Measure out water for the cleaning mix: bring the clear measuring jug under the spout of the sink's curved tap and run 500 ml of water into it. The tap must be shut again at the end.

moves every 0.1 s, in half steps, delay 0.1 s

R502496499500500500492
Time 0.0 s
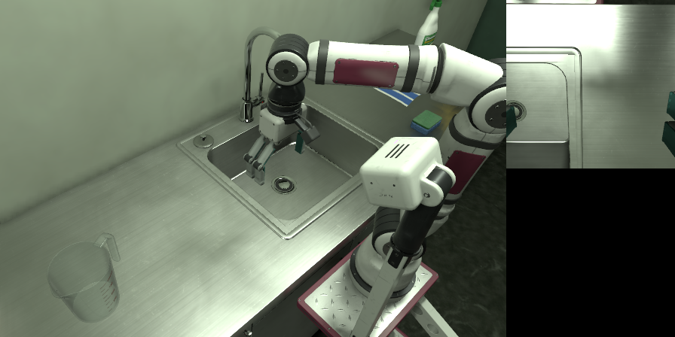C544 R518646409500600500426500432120e605589393

R483498493498508501500
R455500487495522504483
R424502479490536508500
R402502471486546509483
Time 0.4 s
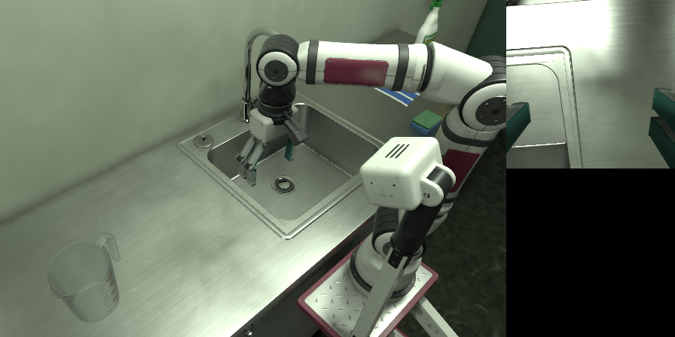C544 R511646407498600498419497441099e601589394

R388504468484552508500
R387506469484552508483
R386508467481552507500
R386510467481552507486
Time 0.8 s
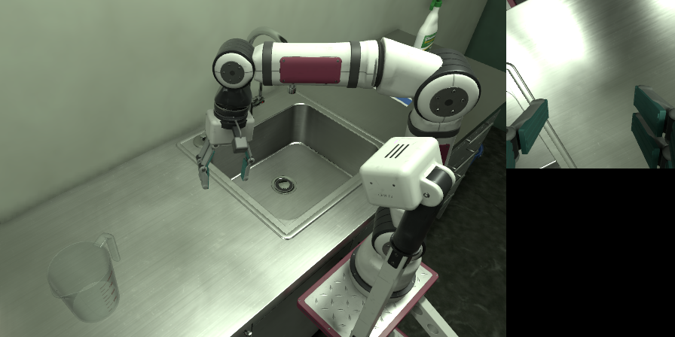C544 R487648401490599489404487476072e583589399

R386512467479552506500
R386514467478552504489
R386518467477552502500
R388518466477550502495
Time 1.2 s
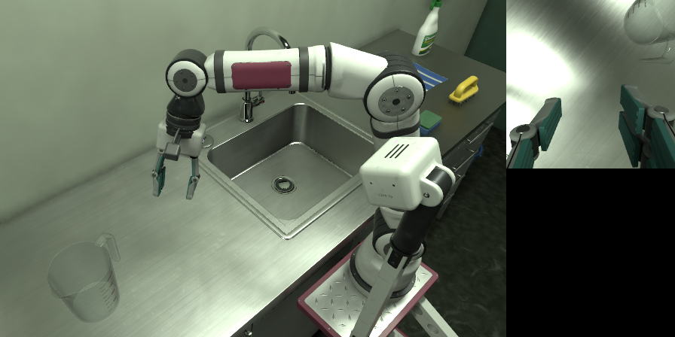C544 R462652395482596479403485516052e563593403

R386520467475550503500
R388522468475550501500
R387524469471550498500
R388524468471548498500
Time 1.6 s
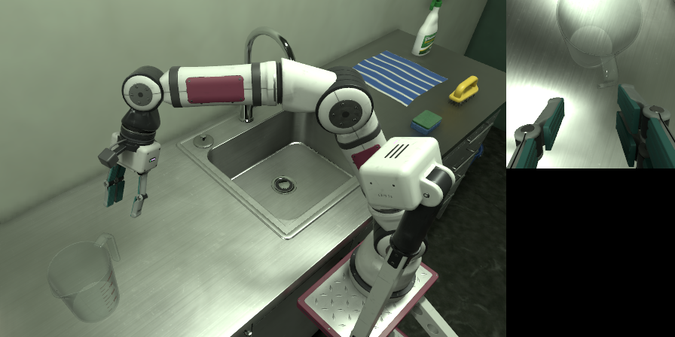C544 R437657388473592471416492553048e544602405

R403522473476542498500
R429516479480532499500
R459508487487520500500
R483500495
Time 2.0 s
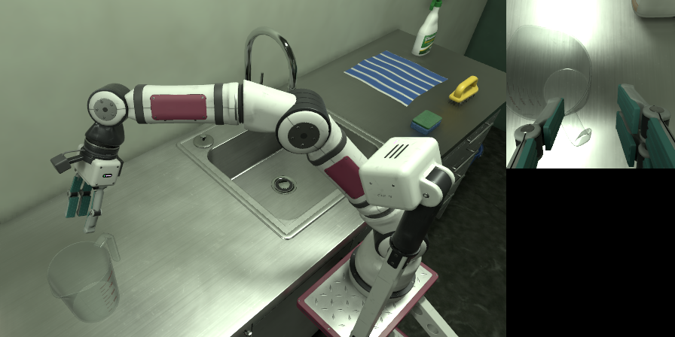C544 R418663383466587464433505574048e527614404

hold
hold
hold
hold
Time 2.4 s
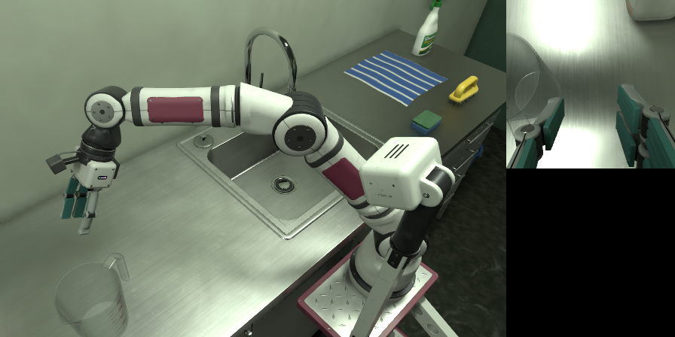C544 R416663383465587464435505576048e526615404

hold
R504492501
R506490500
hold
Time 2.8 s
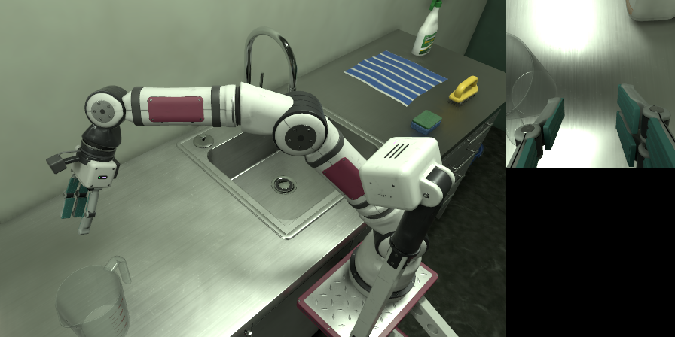C544 R417662383465587464435505576048e526615404

hold
R504498499
R511500483500496500500
R521502463500492500500
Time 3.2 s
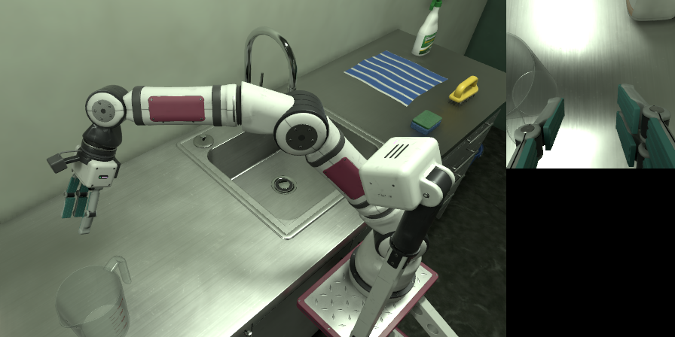C544 R417662382465587464435505575048e526615404

R530504442500490500500
R535508432500490500500
R527518433500490500500
R513528447500492500500
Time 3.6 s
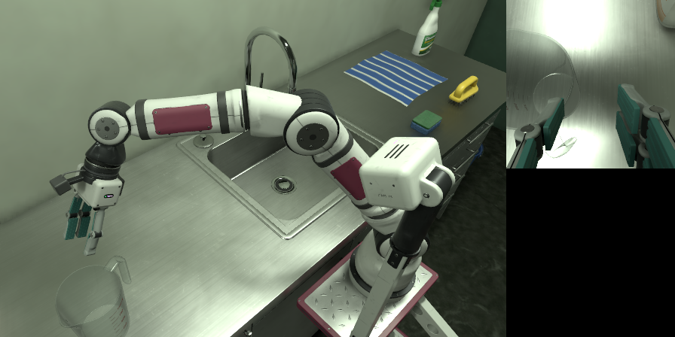C544 R423665370468587462429505570048e530611400

R501536461
R492540473
R486544479
R486544479
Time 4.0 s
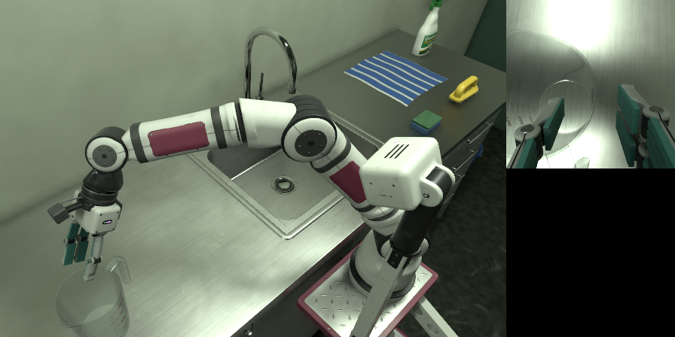C544 R421674362469587461427505569048e528613397

R491532482
R493522488
R498508494
hold
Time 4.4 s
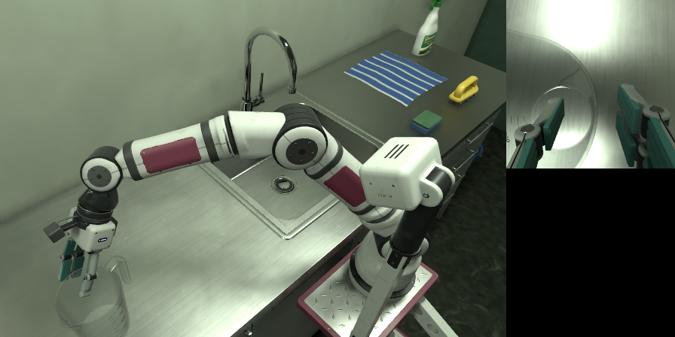C544 R419681358469587461427505568048e524616396

hold
R503496501501500502460
R503496501500500500460
R503494501500500500460
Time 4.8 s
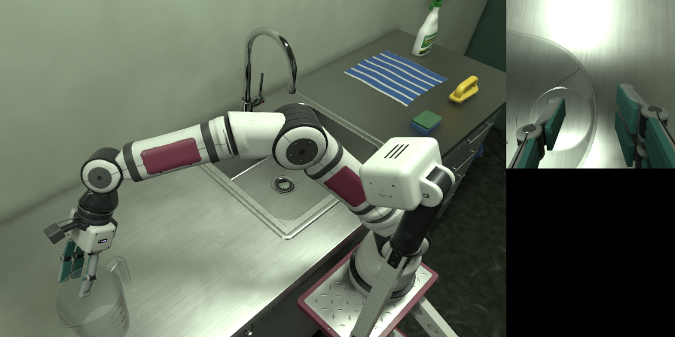C544 R419681358469587461427505569039e524616396

R503494501500500500472
hold
hold
hold
R504484499
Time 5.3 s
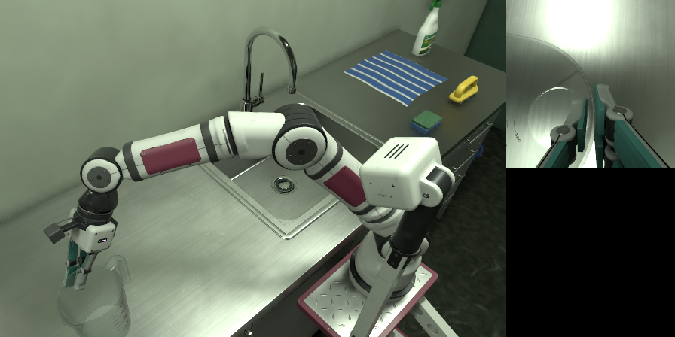C544 R419681359469587461427505569006e524616396

R504470499
R502458499
R503454501
R503466501
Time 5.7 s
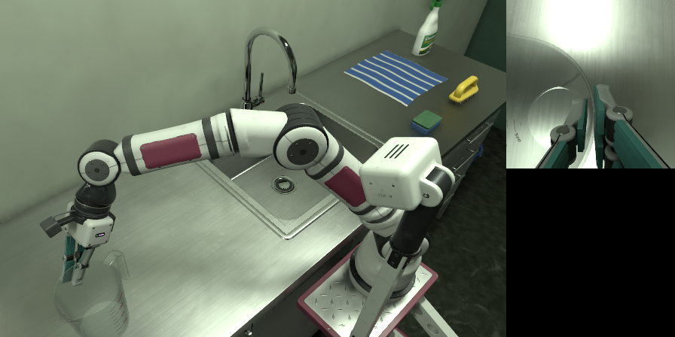C544 R419676358469587461427505569006e525616395

hold
R504496499
hold
R508494504
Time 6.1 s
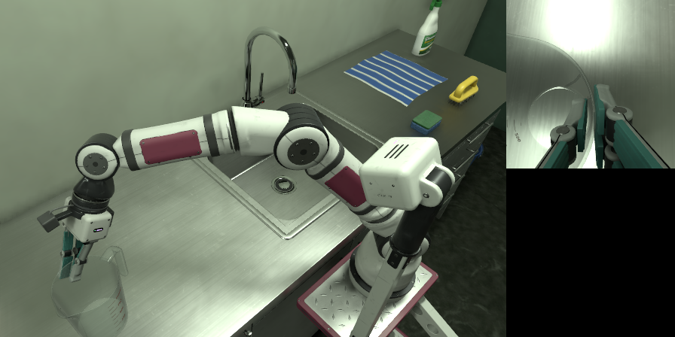C544 R419673359469587461427505569006e525616395

R523492523500504500500
R542490546500510500500
R564486570500514500500
R577486585499516498500
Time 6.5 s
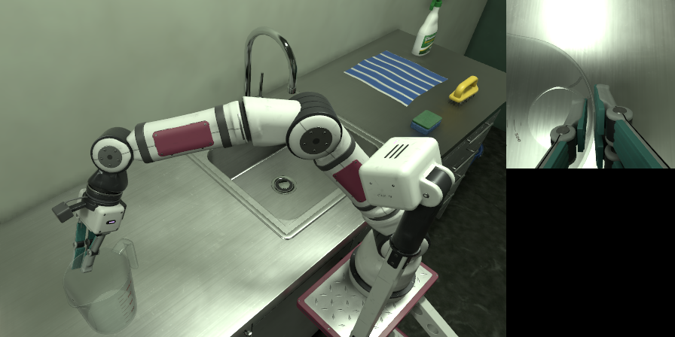C544 R425673365467586463431504572006e530611397

R584486591499518498500
R584488591499518498500
R585486593502518499500
R583486593502516499500
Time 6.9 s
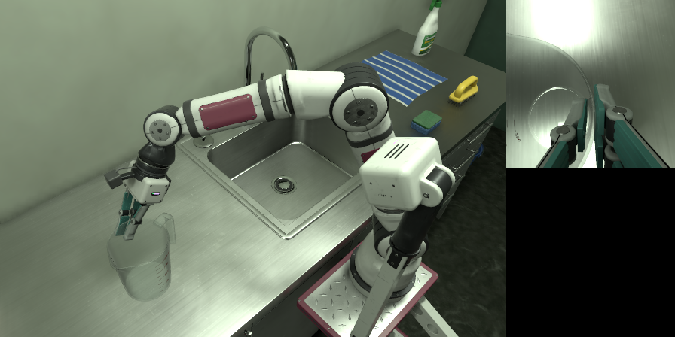C544 R442671385462586467441505581006e550599403

R582486592499518498500
R581488590499518498500
R582488592501518497500
R583490593501518497500
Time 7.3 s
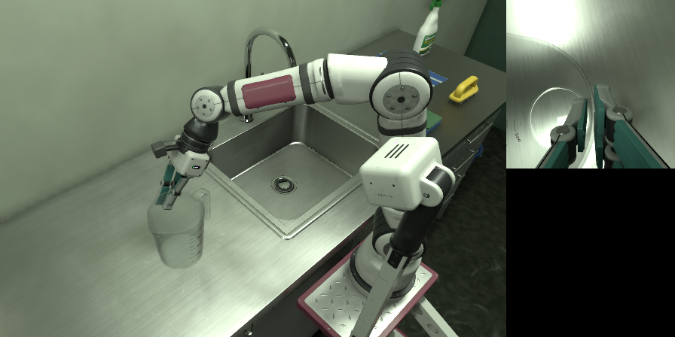C544 R460669404458586472452505588006e567592404

R583492593499518498500
R583494589500518500500
R586496590500518500500
R583498587499518498500
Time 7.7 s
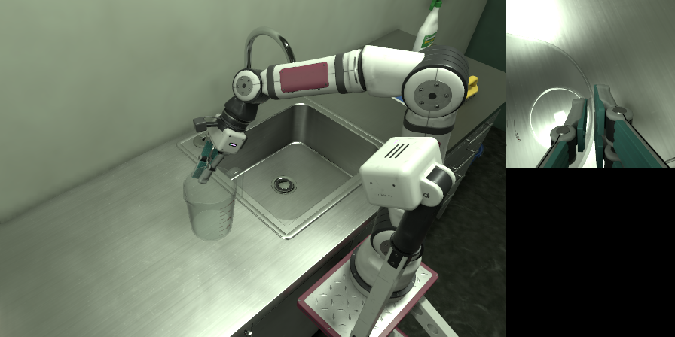C544 R478668424454586479465505594006e582589402

R583500589499518498500
R584500591501518497500
R584500591502518499500
R584500591500518500500
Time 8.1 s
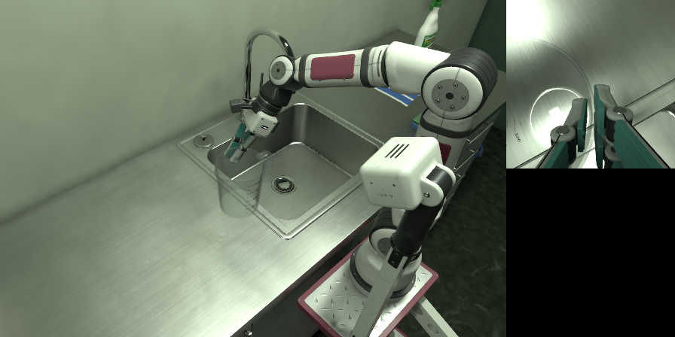C544 R497669443452586485478505597006e591589400

R585506588499520498500
R584514585499520498500
R581530581502518499500
R578546576502514499500
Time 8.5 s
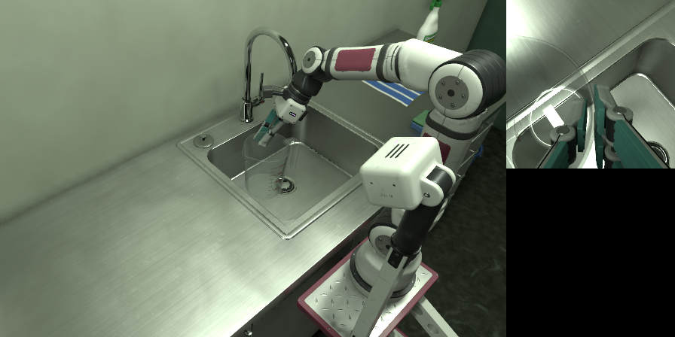C544 R515672462450586492492505600006e594589400

R575566566500510500500
R569580556499506498500
R561588546499506498500
R557592541
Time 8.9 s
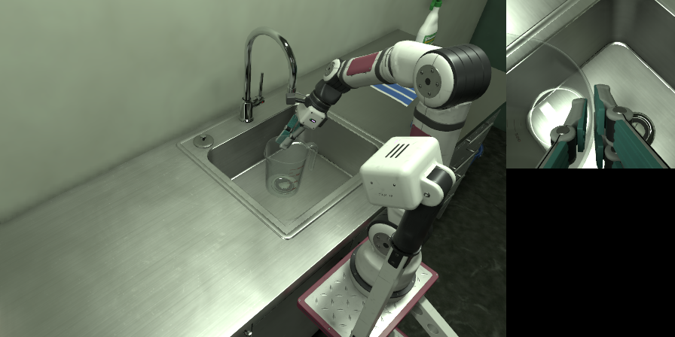C544 R531688475450586495499505600006e589589406

R549594548500504500500
R538590558500506500500
R516570569
R498550577
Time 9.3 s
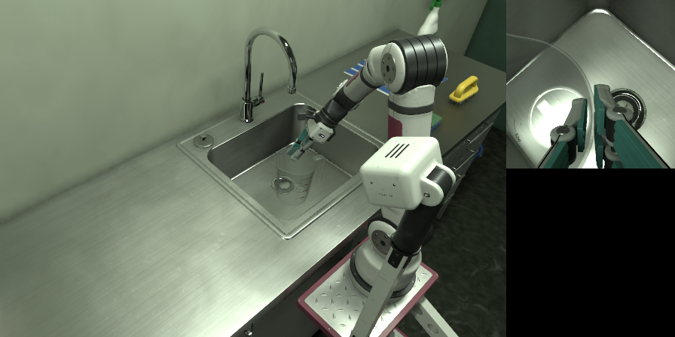C544 R541708487450586496502505600006e579593423

R482532579
R472522580
R467516578
R468516575
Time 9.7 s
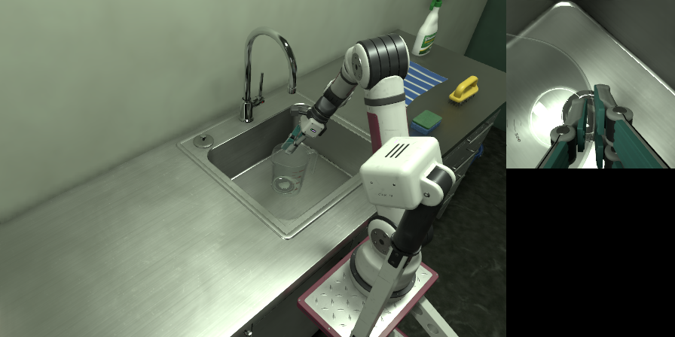C544 R536717507450587496502505600006e567604444

R477522553
R488526526
R496520508e486516516
R499514503
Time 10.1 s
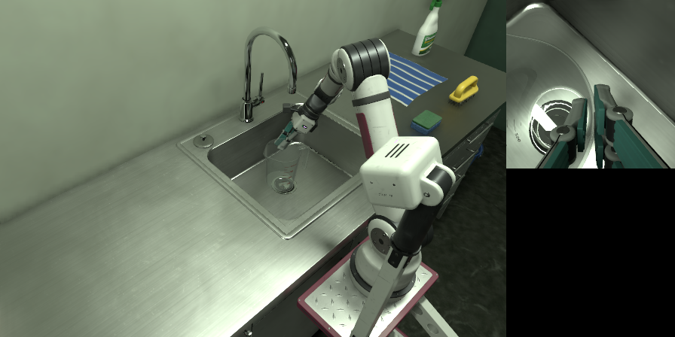C544 R532722514450587497502505600006e564609451

hold
R501498497
hold
hold
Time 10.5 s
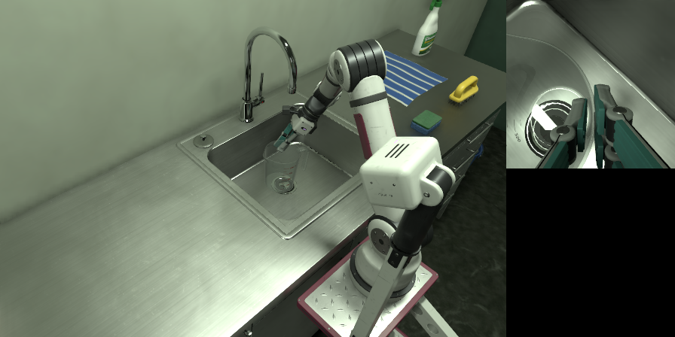C544 R532724515450587497502505600006e563611452

hold
hold
R501498497
R499498496
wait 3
R501498497501500502536
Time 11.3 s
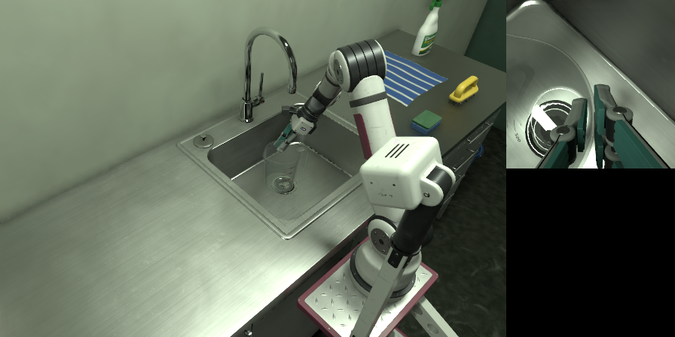C544 R532724514451587497502505600006e562610451

hold
hold
hold
hold
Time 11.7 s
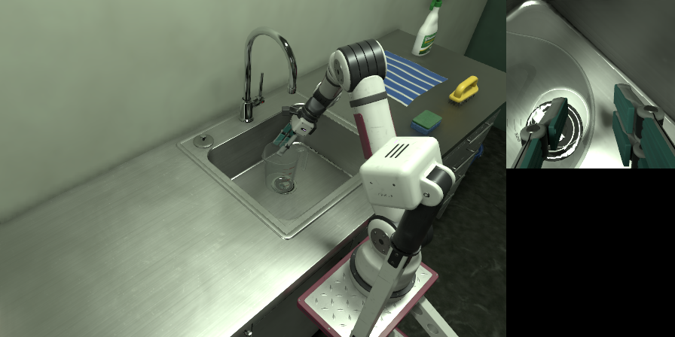C544 R532724514450587497502505600042e563610451

hold
R506488500
R515472499
R524454502
R530440502
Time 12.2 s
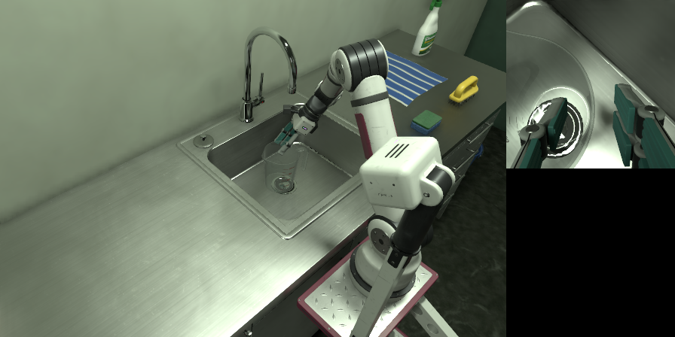C544 R533722514450587497502505600042e564609450

R528424507
R520408514
R508398523
R498392535501500502500
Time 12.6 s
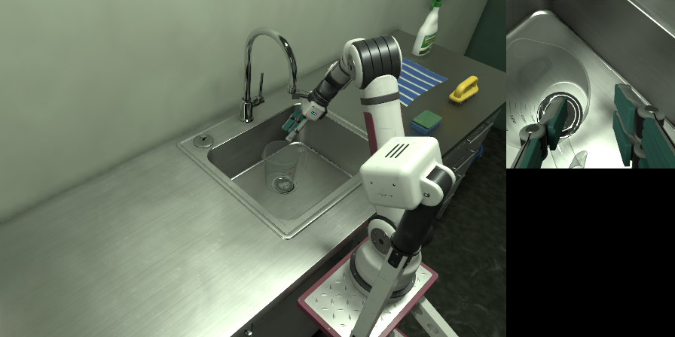C544 R539706516450587497502504600042e568604444

R495394551503502501496
R500406570503502501500
R496416584503502503492
R484426591504502505500
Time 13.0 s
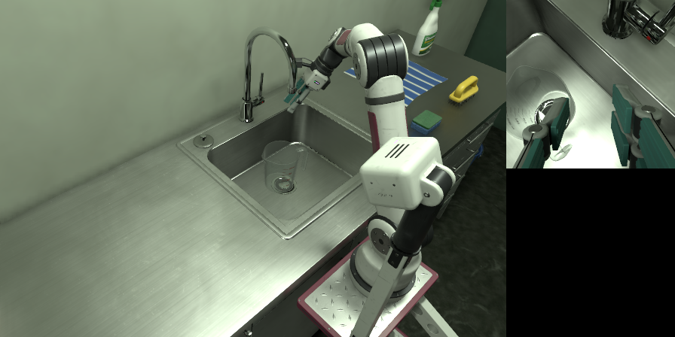C544 R538685527450586499503503600038e570603444

R455434576504502505500
R424444553503502503500
R413454529
R423468515501502504500
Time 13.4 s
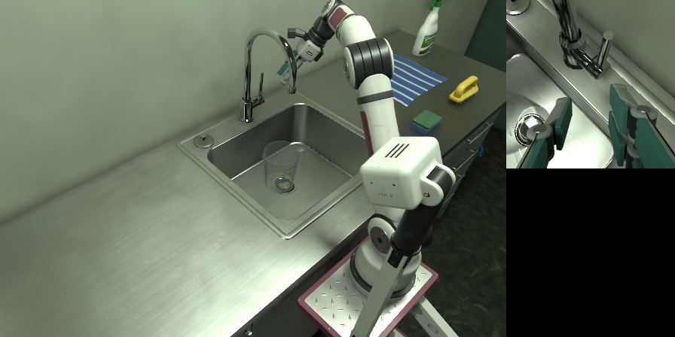C544 R530670543448586502504501600034e567611454

R450480508501502504500
R479490501
R496494499
hold
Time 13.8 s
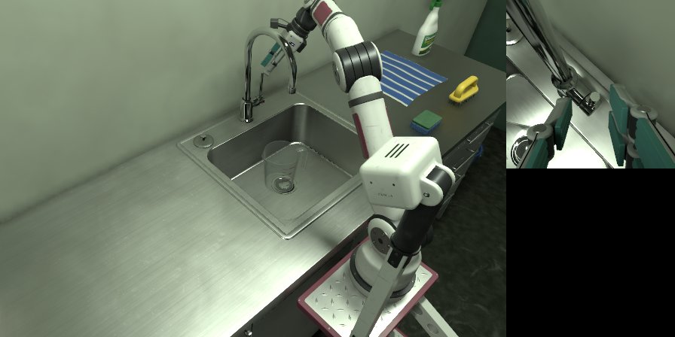C544 R518666546447585503505500600034e563614457

hold
R498510501
R492526503
R487538505
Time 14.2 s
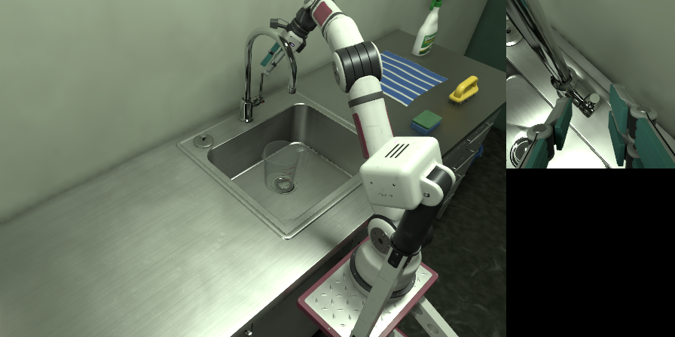C544 R518667546447585503505500600034e563614457

R484540504
R482540502
R479534501
R483524500
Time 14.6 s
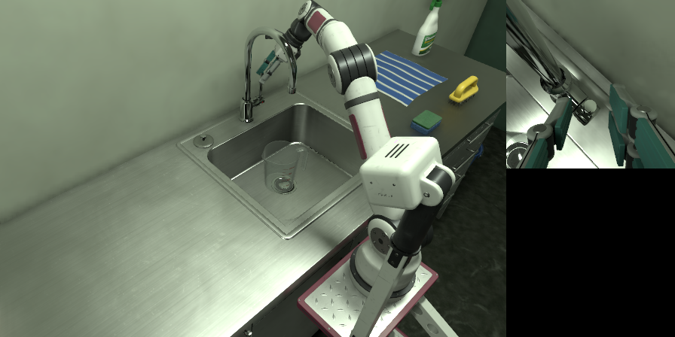C544 R514676547447585503505500600034e560617459

R489516498
R495506498
hold
hold
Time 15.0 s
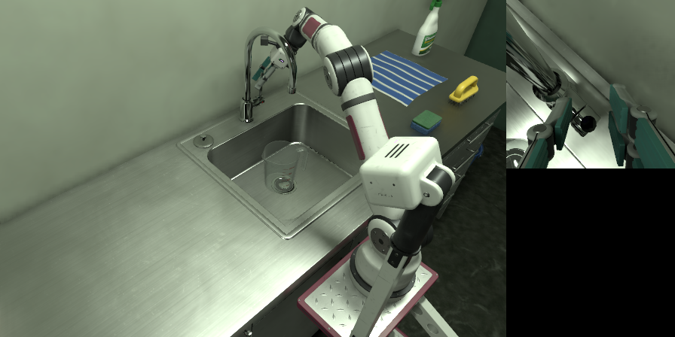C544 R511681547447585503505500600034e559618459

R501496497500500500466
hold
hold
hold
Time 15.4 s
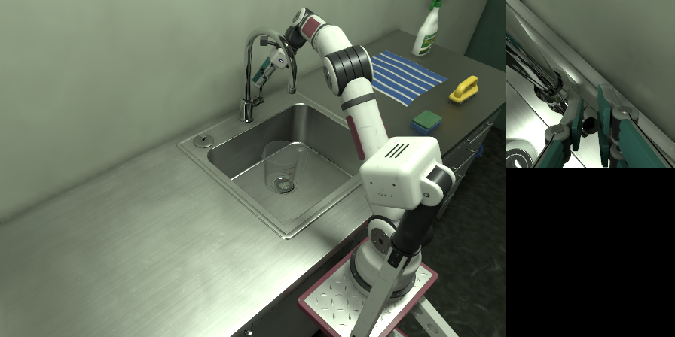C544 R511681547447585502505501600011e559618459

hold
hold
R504496501508502499500
R511496494516502498500e498472465
R517498488525504499500e499456443
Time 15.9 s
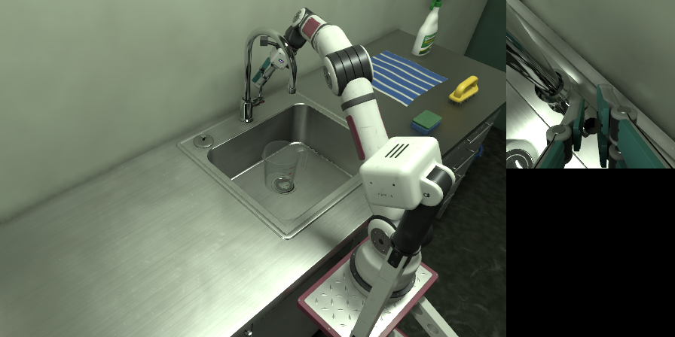C544 R511681547447585503506500600011e559618459

R523500481533506497500
R526504478535510496500
R530508476535516496500
R529510479530518495500
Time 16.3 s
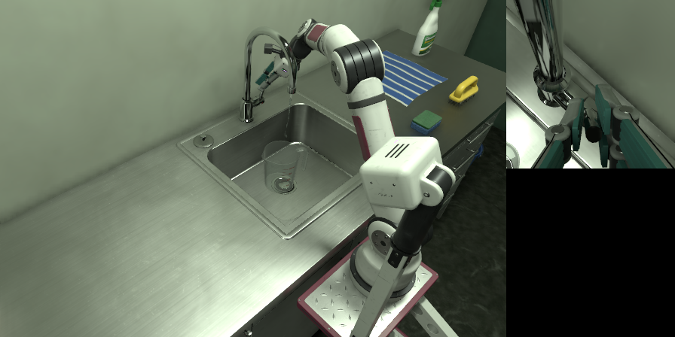C544 R515682542448581527514477596012e561606443

R526510484524516496500
R520508491514512497500
R513504495508508497500
R510500498
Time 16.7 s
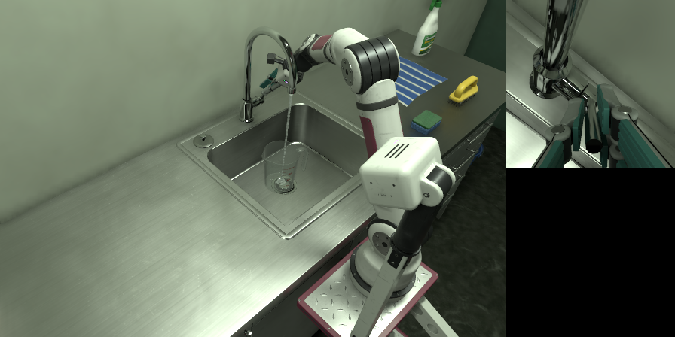C544 R518684540451578539521467592012e563601436

hold
hold
hold
hold
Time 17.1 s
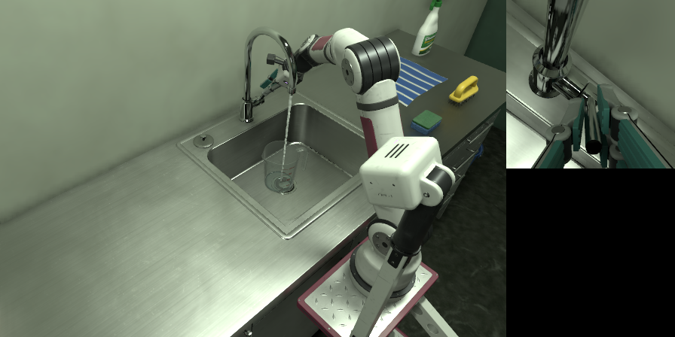C544 R518684540451578539521467592011e563601436

hold
hold
hold
hold
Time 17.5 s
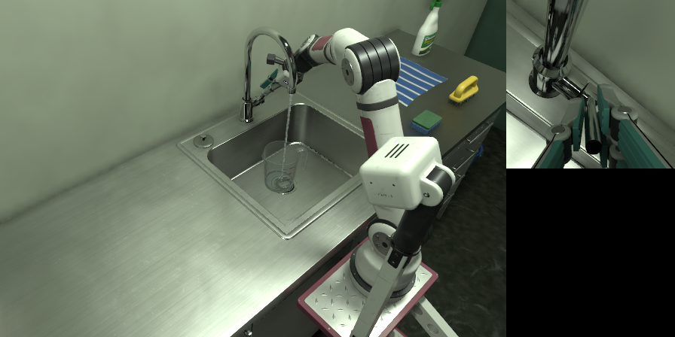C544 R518684540451578539521467592011e563601436

hold
hold
hold
hold
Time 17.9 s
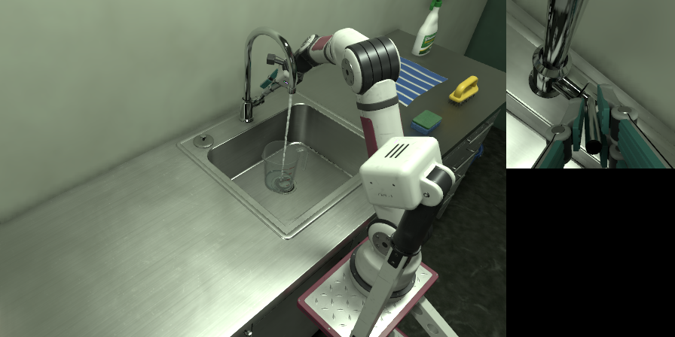C544 R518684540451578539521467592011e563601436

hold
hold
hold
hold
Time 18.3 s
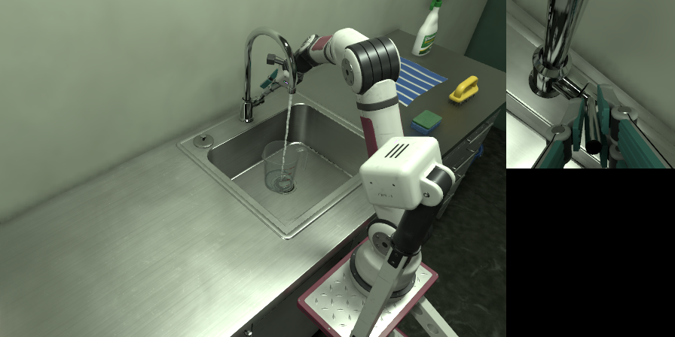C544 R518684540451578539521467592011e563601436

hold
hold
hold
hold
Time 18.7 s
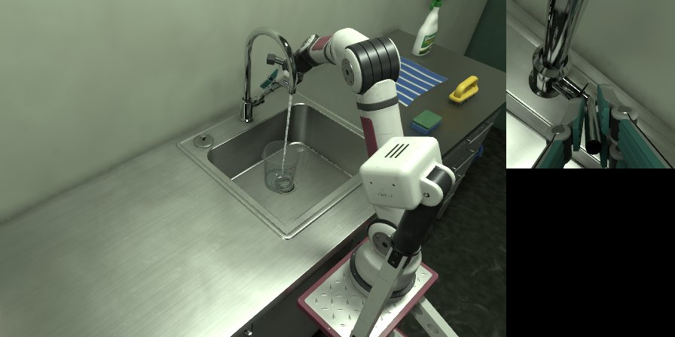C544 R518684540451578539521467592011e563601436

hold
hold
hold
hold
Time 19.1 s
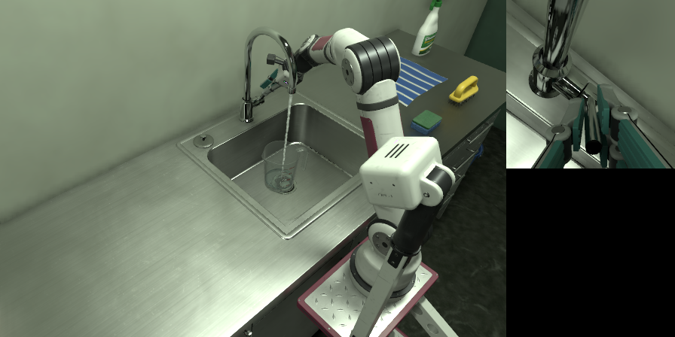C544 R518684540451578539521467592011e563601436

hold
hold
hold
hold
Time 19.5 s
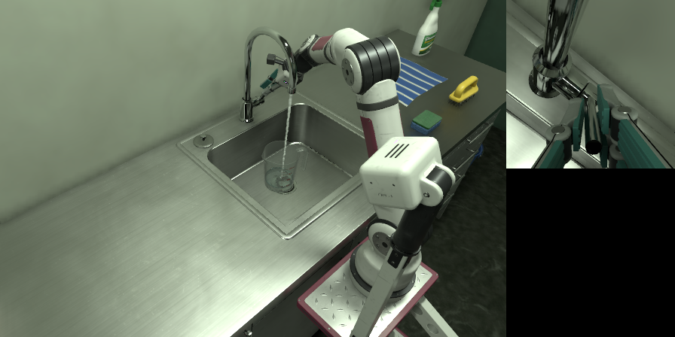C544 R518684540451578539521467592011e563601436

hold
hold
hold
hold
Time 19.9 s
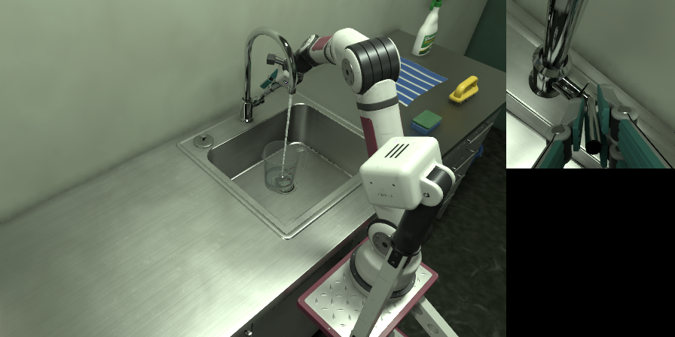C544 R518684540451578539521467592011e563601436

hold
hold
hold
hold
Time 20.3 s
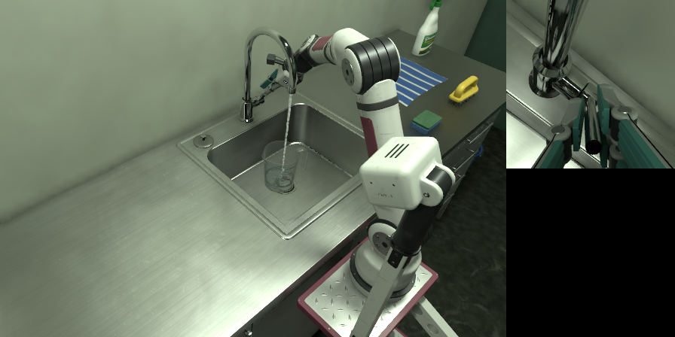C544 R518684540451578539521467592011e563601436

hold
hold
hold
hold
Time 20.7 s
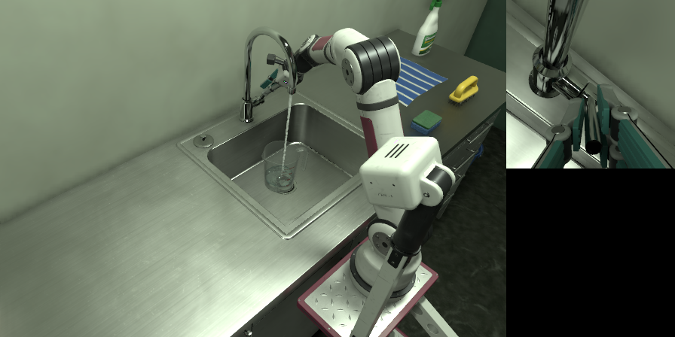C544 R518684540451578539521467592011e563601436

hold
hold
hold
hold
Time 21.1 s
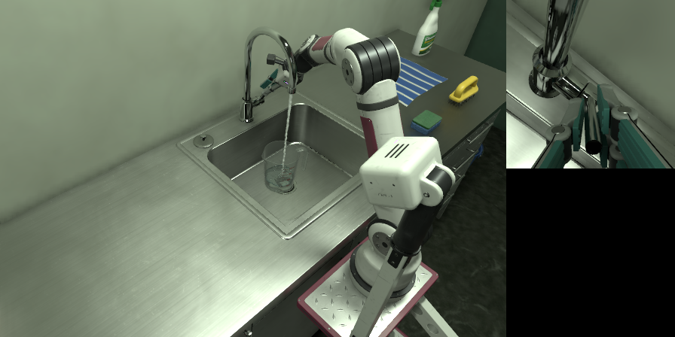C544 R518684540451578539521467592011e563601436

hold
hold
hold
hold
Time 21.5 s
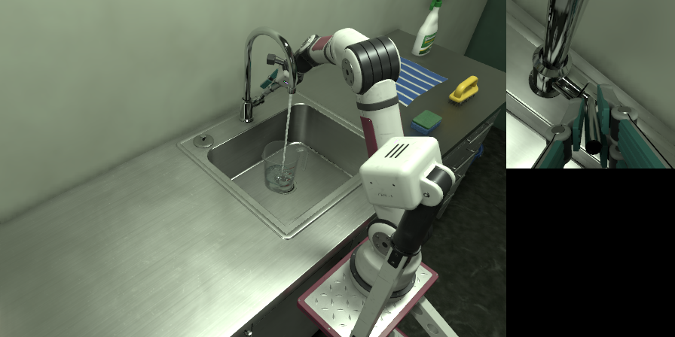C544 R518684540451578539521467592011e563601436

hold
hold
hold
hold
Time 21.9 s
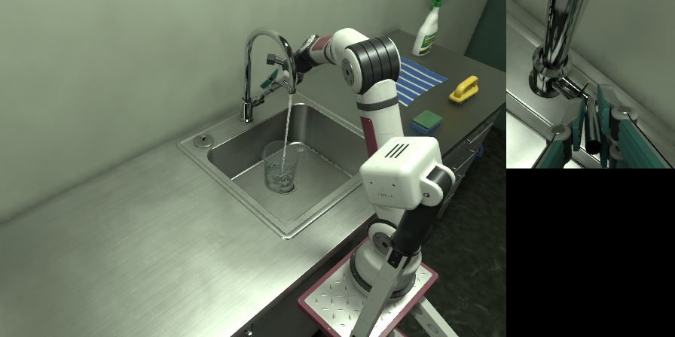C544 R518684540451578539521467592011e563601436

hold
hold
hold
hold
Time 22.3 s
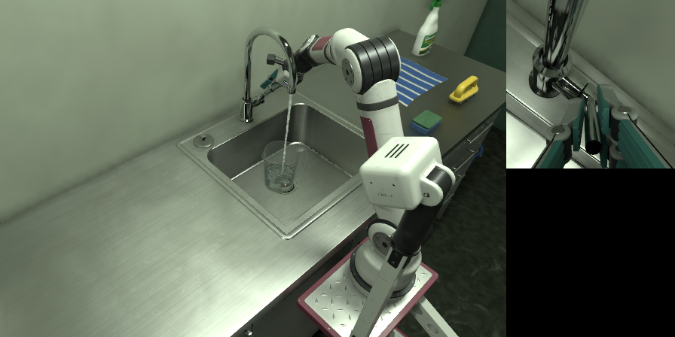C544 R518684540451578539521467592011e563601436

hold
hold
hold
hold
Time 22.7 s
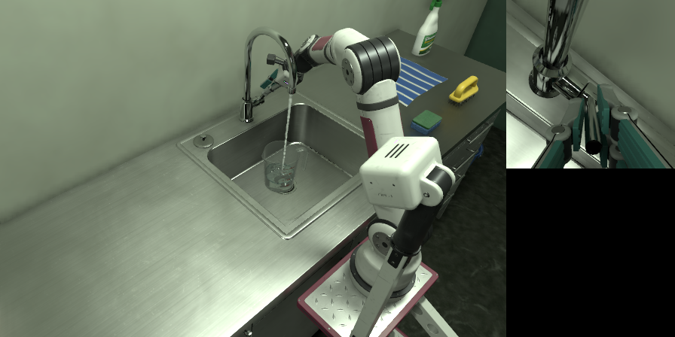C544 R518684540451578539521467592011e563601436

hold
hold
R507498502501500497500
R504494505497496497500
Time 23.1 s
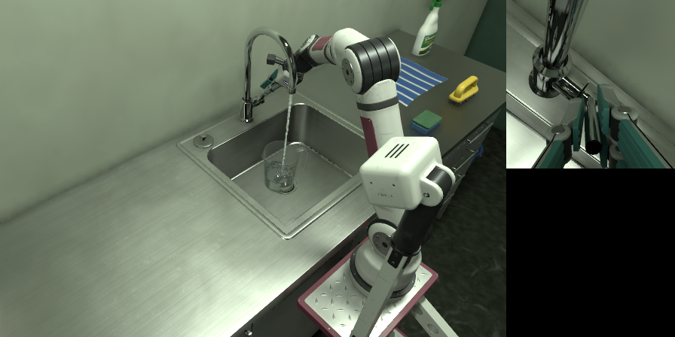C544 R518684540451578539521467592011e563601436

R497490510492490496500
R491486516487486498500
R483482523481486500500
R481482524482488502500
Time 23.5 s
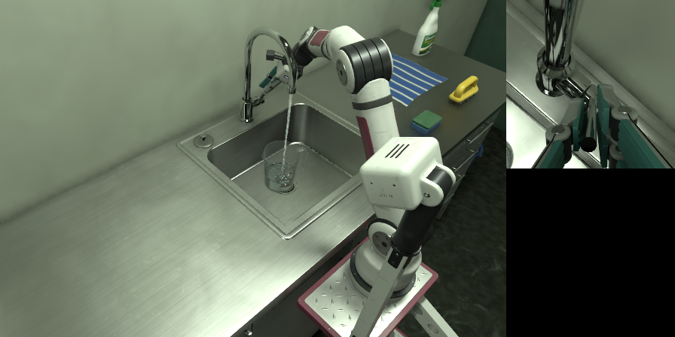C544 R517683541450583527513477596012e561604441

R482486519484492504500
R486488514492496503500
hold
hold
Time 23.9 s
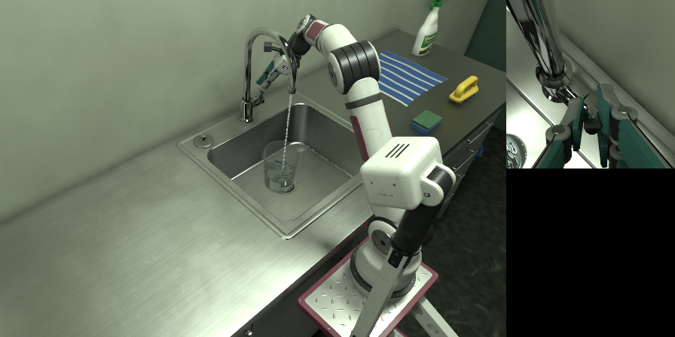C544 R515682544449585514507488599011e559611450

hold
hold
hold
hold
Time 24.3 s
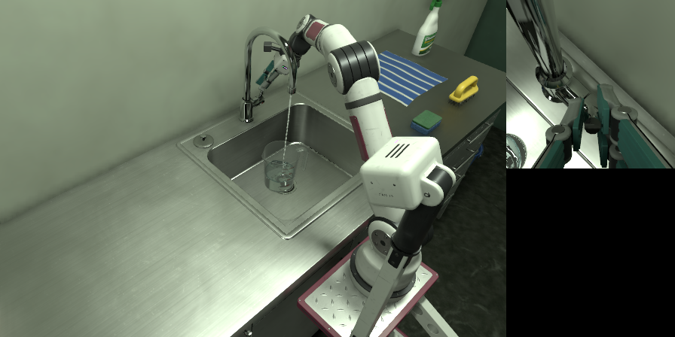C544 R515682544449585514507488599011e559611451

hold
hold
hold
hold
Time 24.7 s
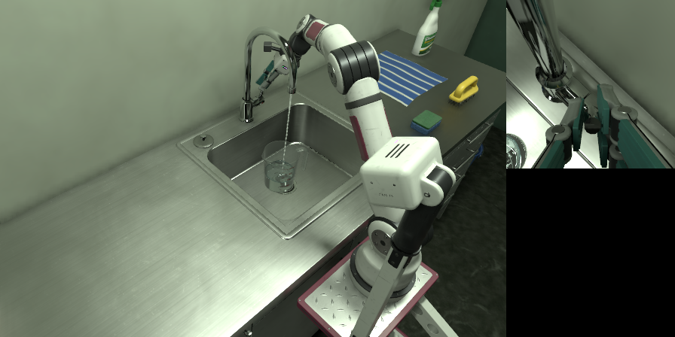C544 R515682544449585514507488599011e559611451

hold
hold
hold
hold
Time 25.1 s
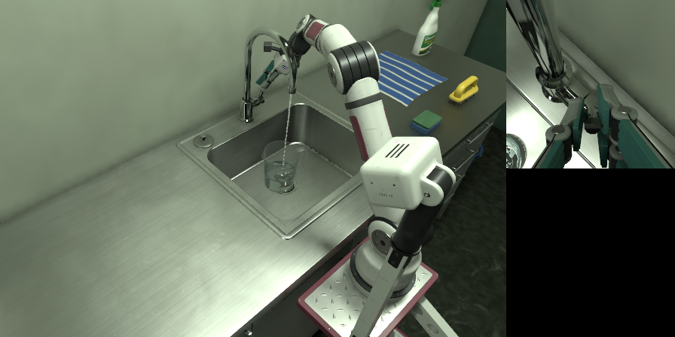C544 R515682544449585514507488599011e559611451

hold
hold
hold
hold
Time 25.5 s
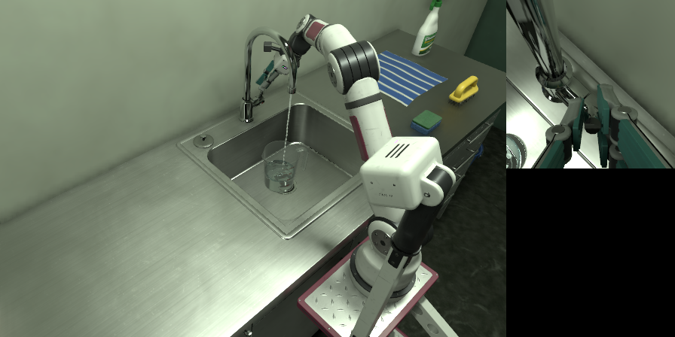C544 R515682544449585514507488599011e559611451

hold
hold
hold
hold
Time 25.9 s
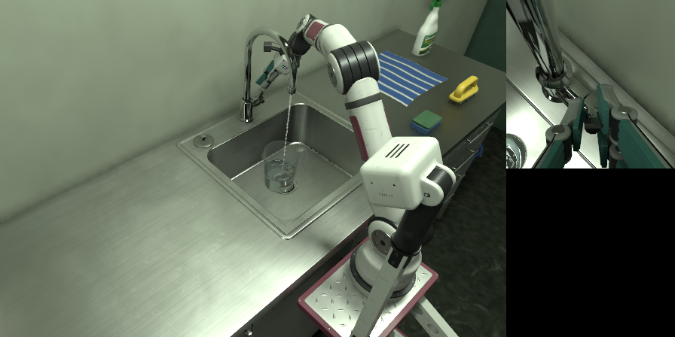C544 R515682544449585514507488599011e559611451

hold
hold
hold
hold
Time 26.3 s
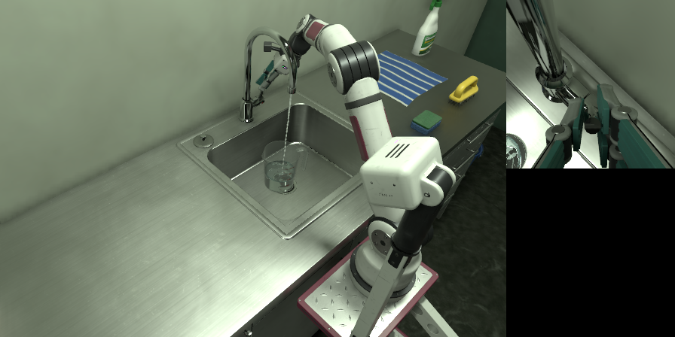C544 R515682544449585514507489599011e559611451

hold
hold
hold
hold
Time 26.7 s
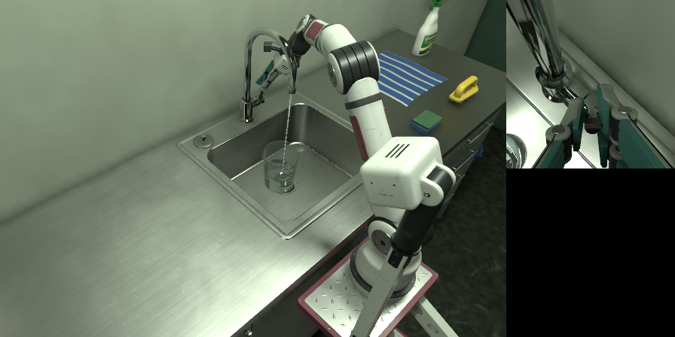C544 R515682544449585514507489599011e559611451

hold
hold
hold
hold
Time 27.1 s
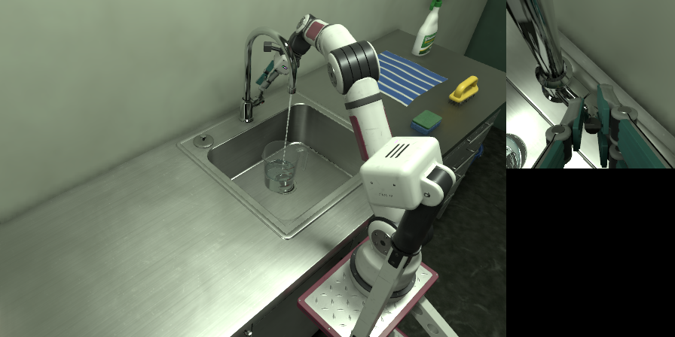C544 R515682544449585514507489599011e559611451

R492492503503500503500
R491492505501500502500
R488490509497498503500
R482490515489498504500
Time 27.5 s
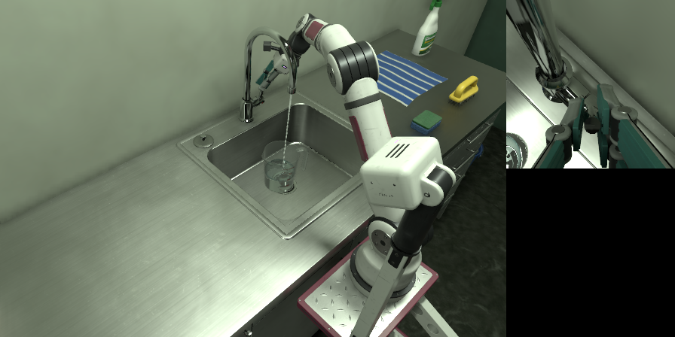C544 R515682545449585512507490599011e559612451

R475490520482498504500
R475490520485500501500
R478492516494500500500
R479492514
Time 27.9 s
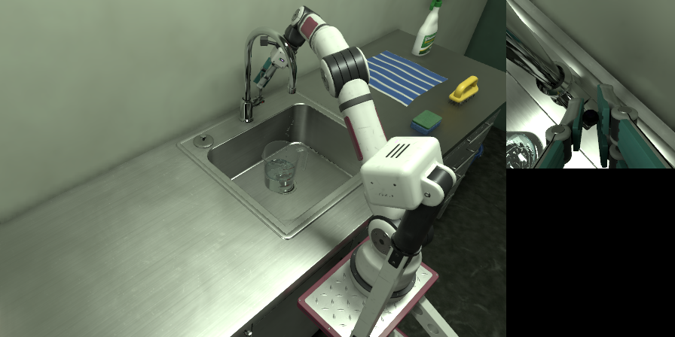C544 R513681547451587498505505600012e557620461

hold
hold
hold
R492492507509502507500
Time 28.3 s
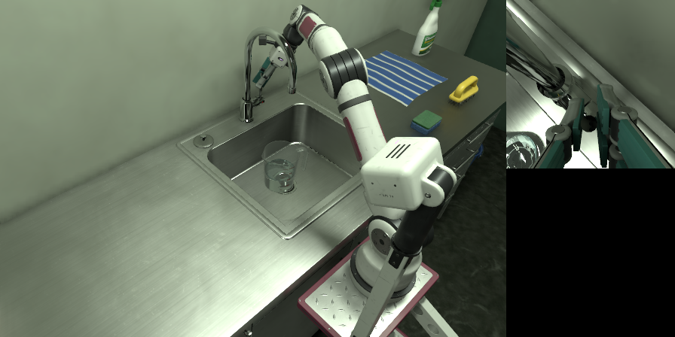C544 R512681547451587498505505600011e557622462

R497494503512502510522
hold
R499494503
hold
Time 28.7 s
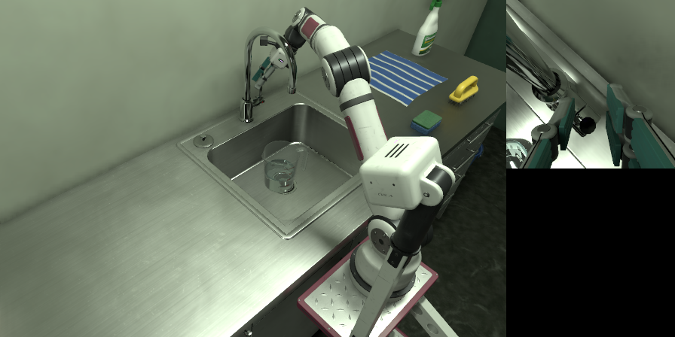C544 R511681548447585503506500600033e558619459

R503490497
R512478498
R525462497500500500506
R537440497
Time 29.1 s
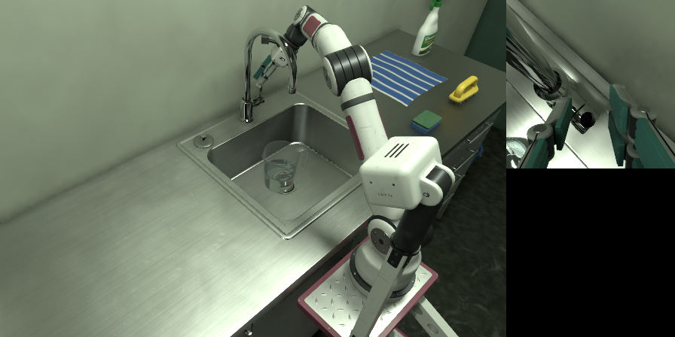C544 R513678548447585503506500600033e558618459

R545426496500500500531
R550420497
R550426497500500500540
R551432499500500500536
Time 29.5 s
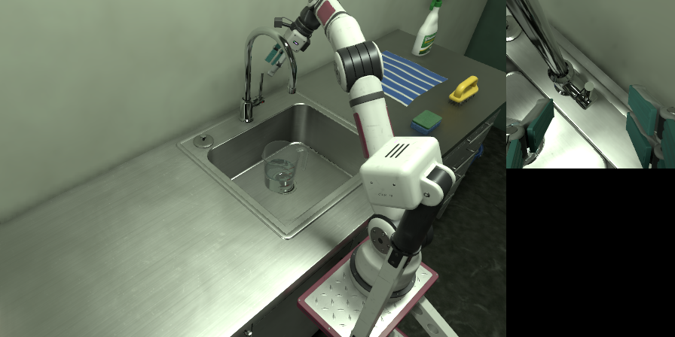C544 R523664547447585503506500600070e564614457

R549438501500498500540
R539452501500498500521
R527466499
R514480497
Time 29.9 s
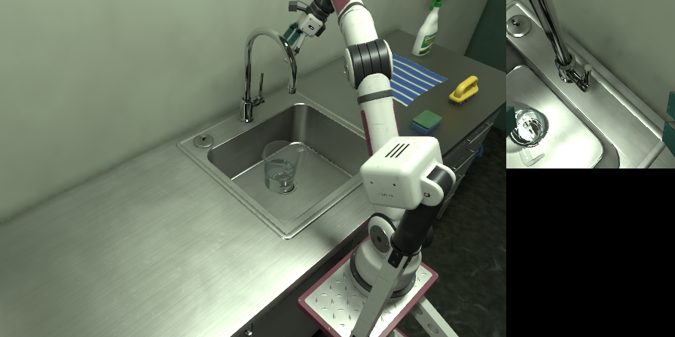C544 R532653547447585503505500600120e569613458

hold
hold
hold
hold
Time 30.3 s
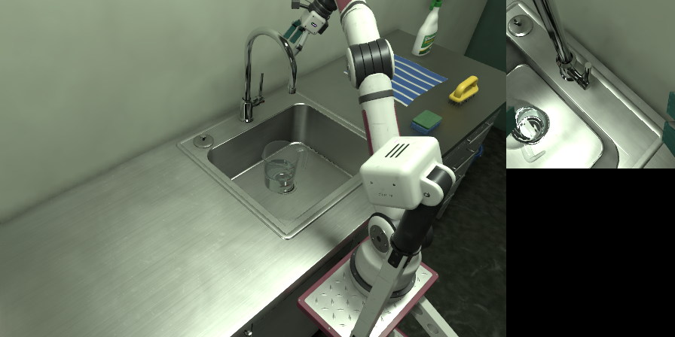C544 R533651547447585503505500600120e570613458

R500496500
hold
R501496497
hold
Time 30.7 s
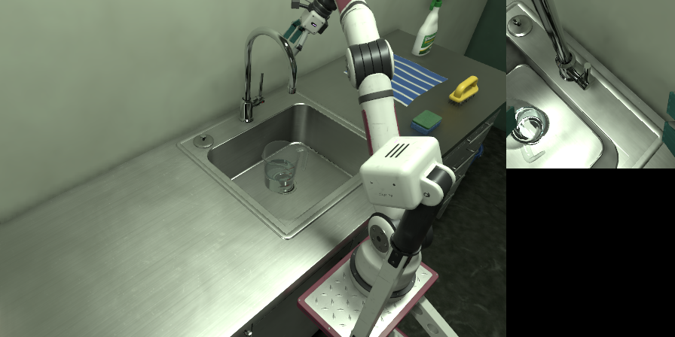C544 R533651547447585503505500600120e570613459

hold
hold
hold
hold
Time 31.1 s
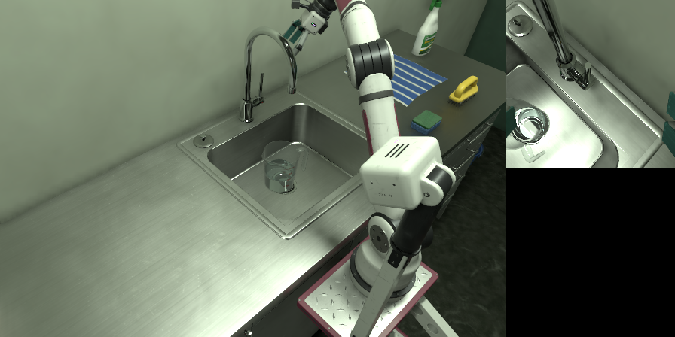C544 R533651547447585503505500600120e570613459

hold
hold
hold
hold
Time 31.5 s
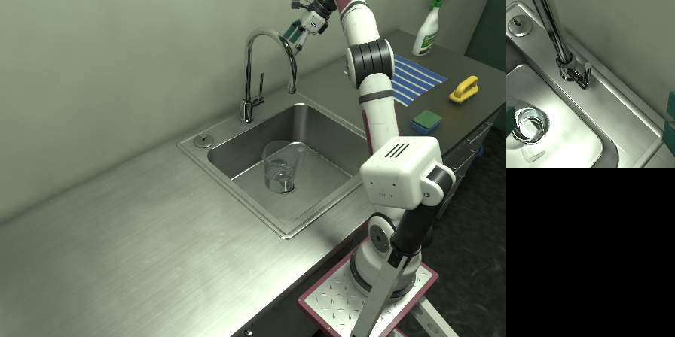C544 R533651547447585503505500600120e570613459

done
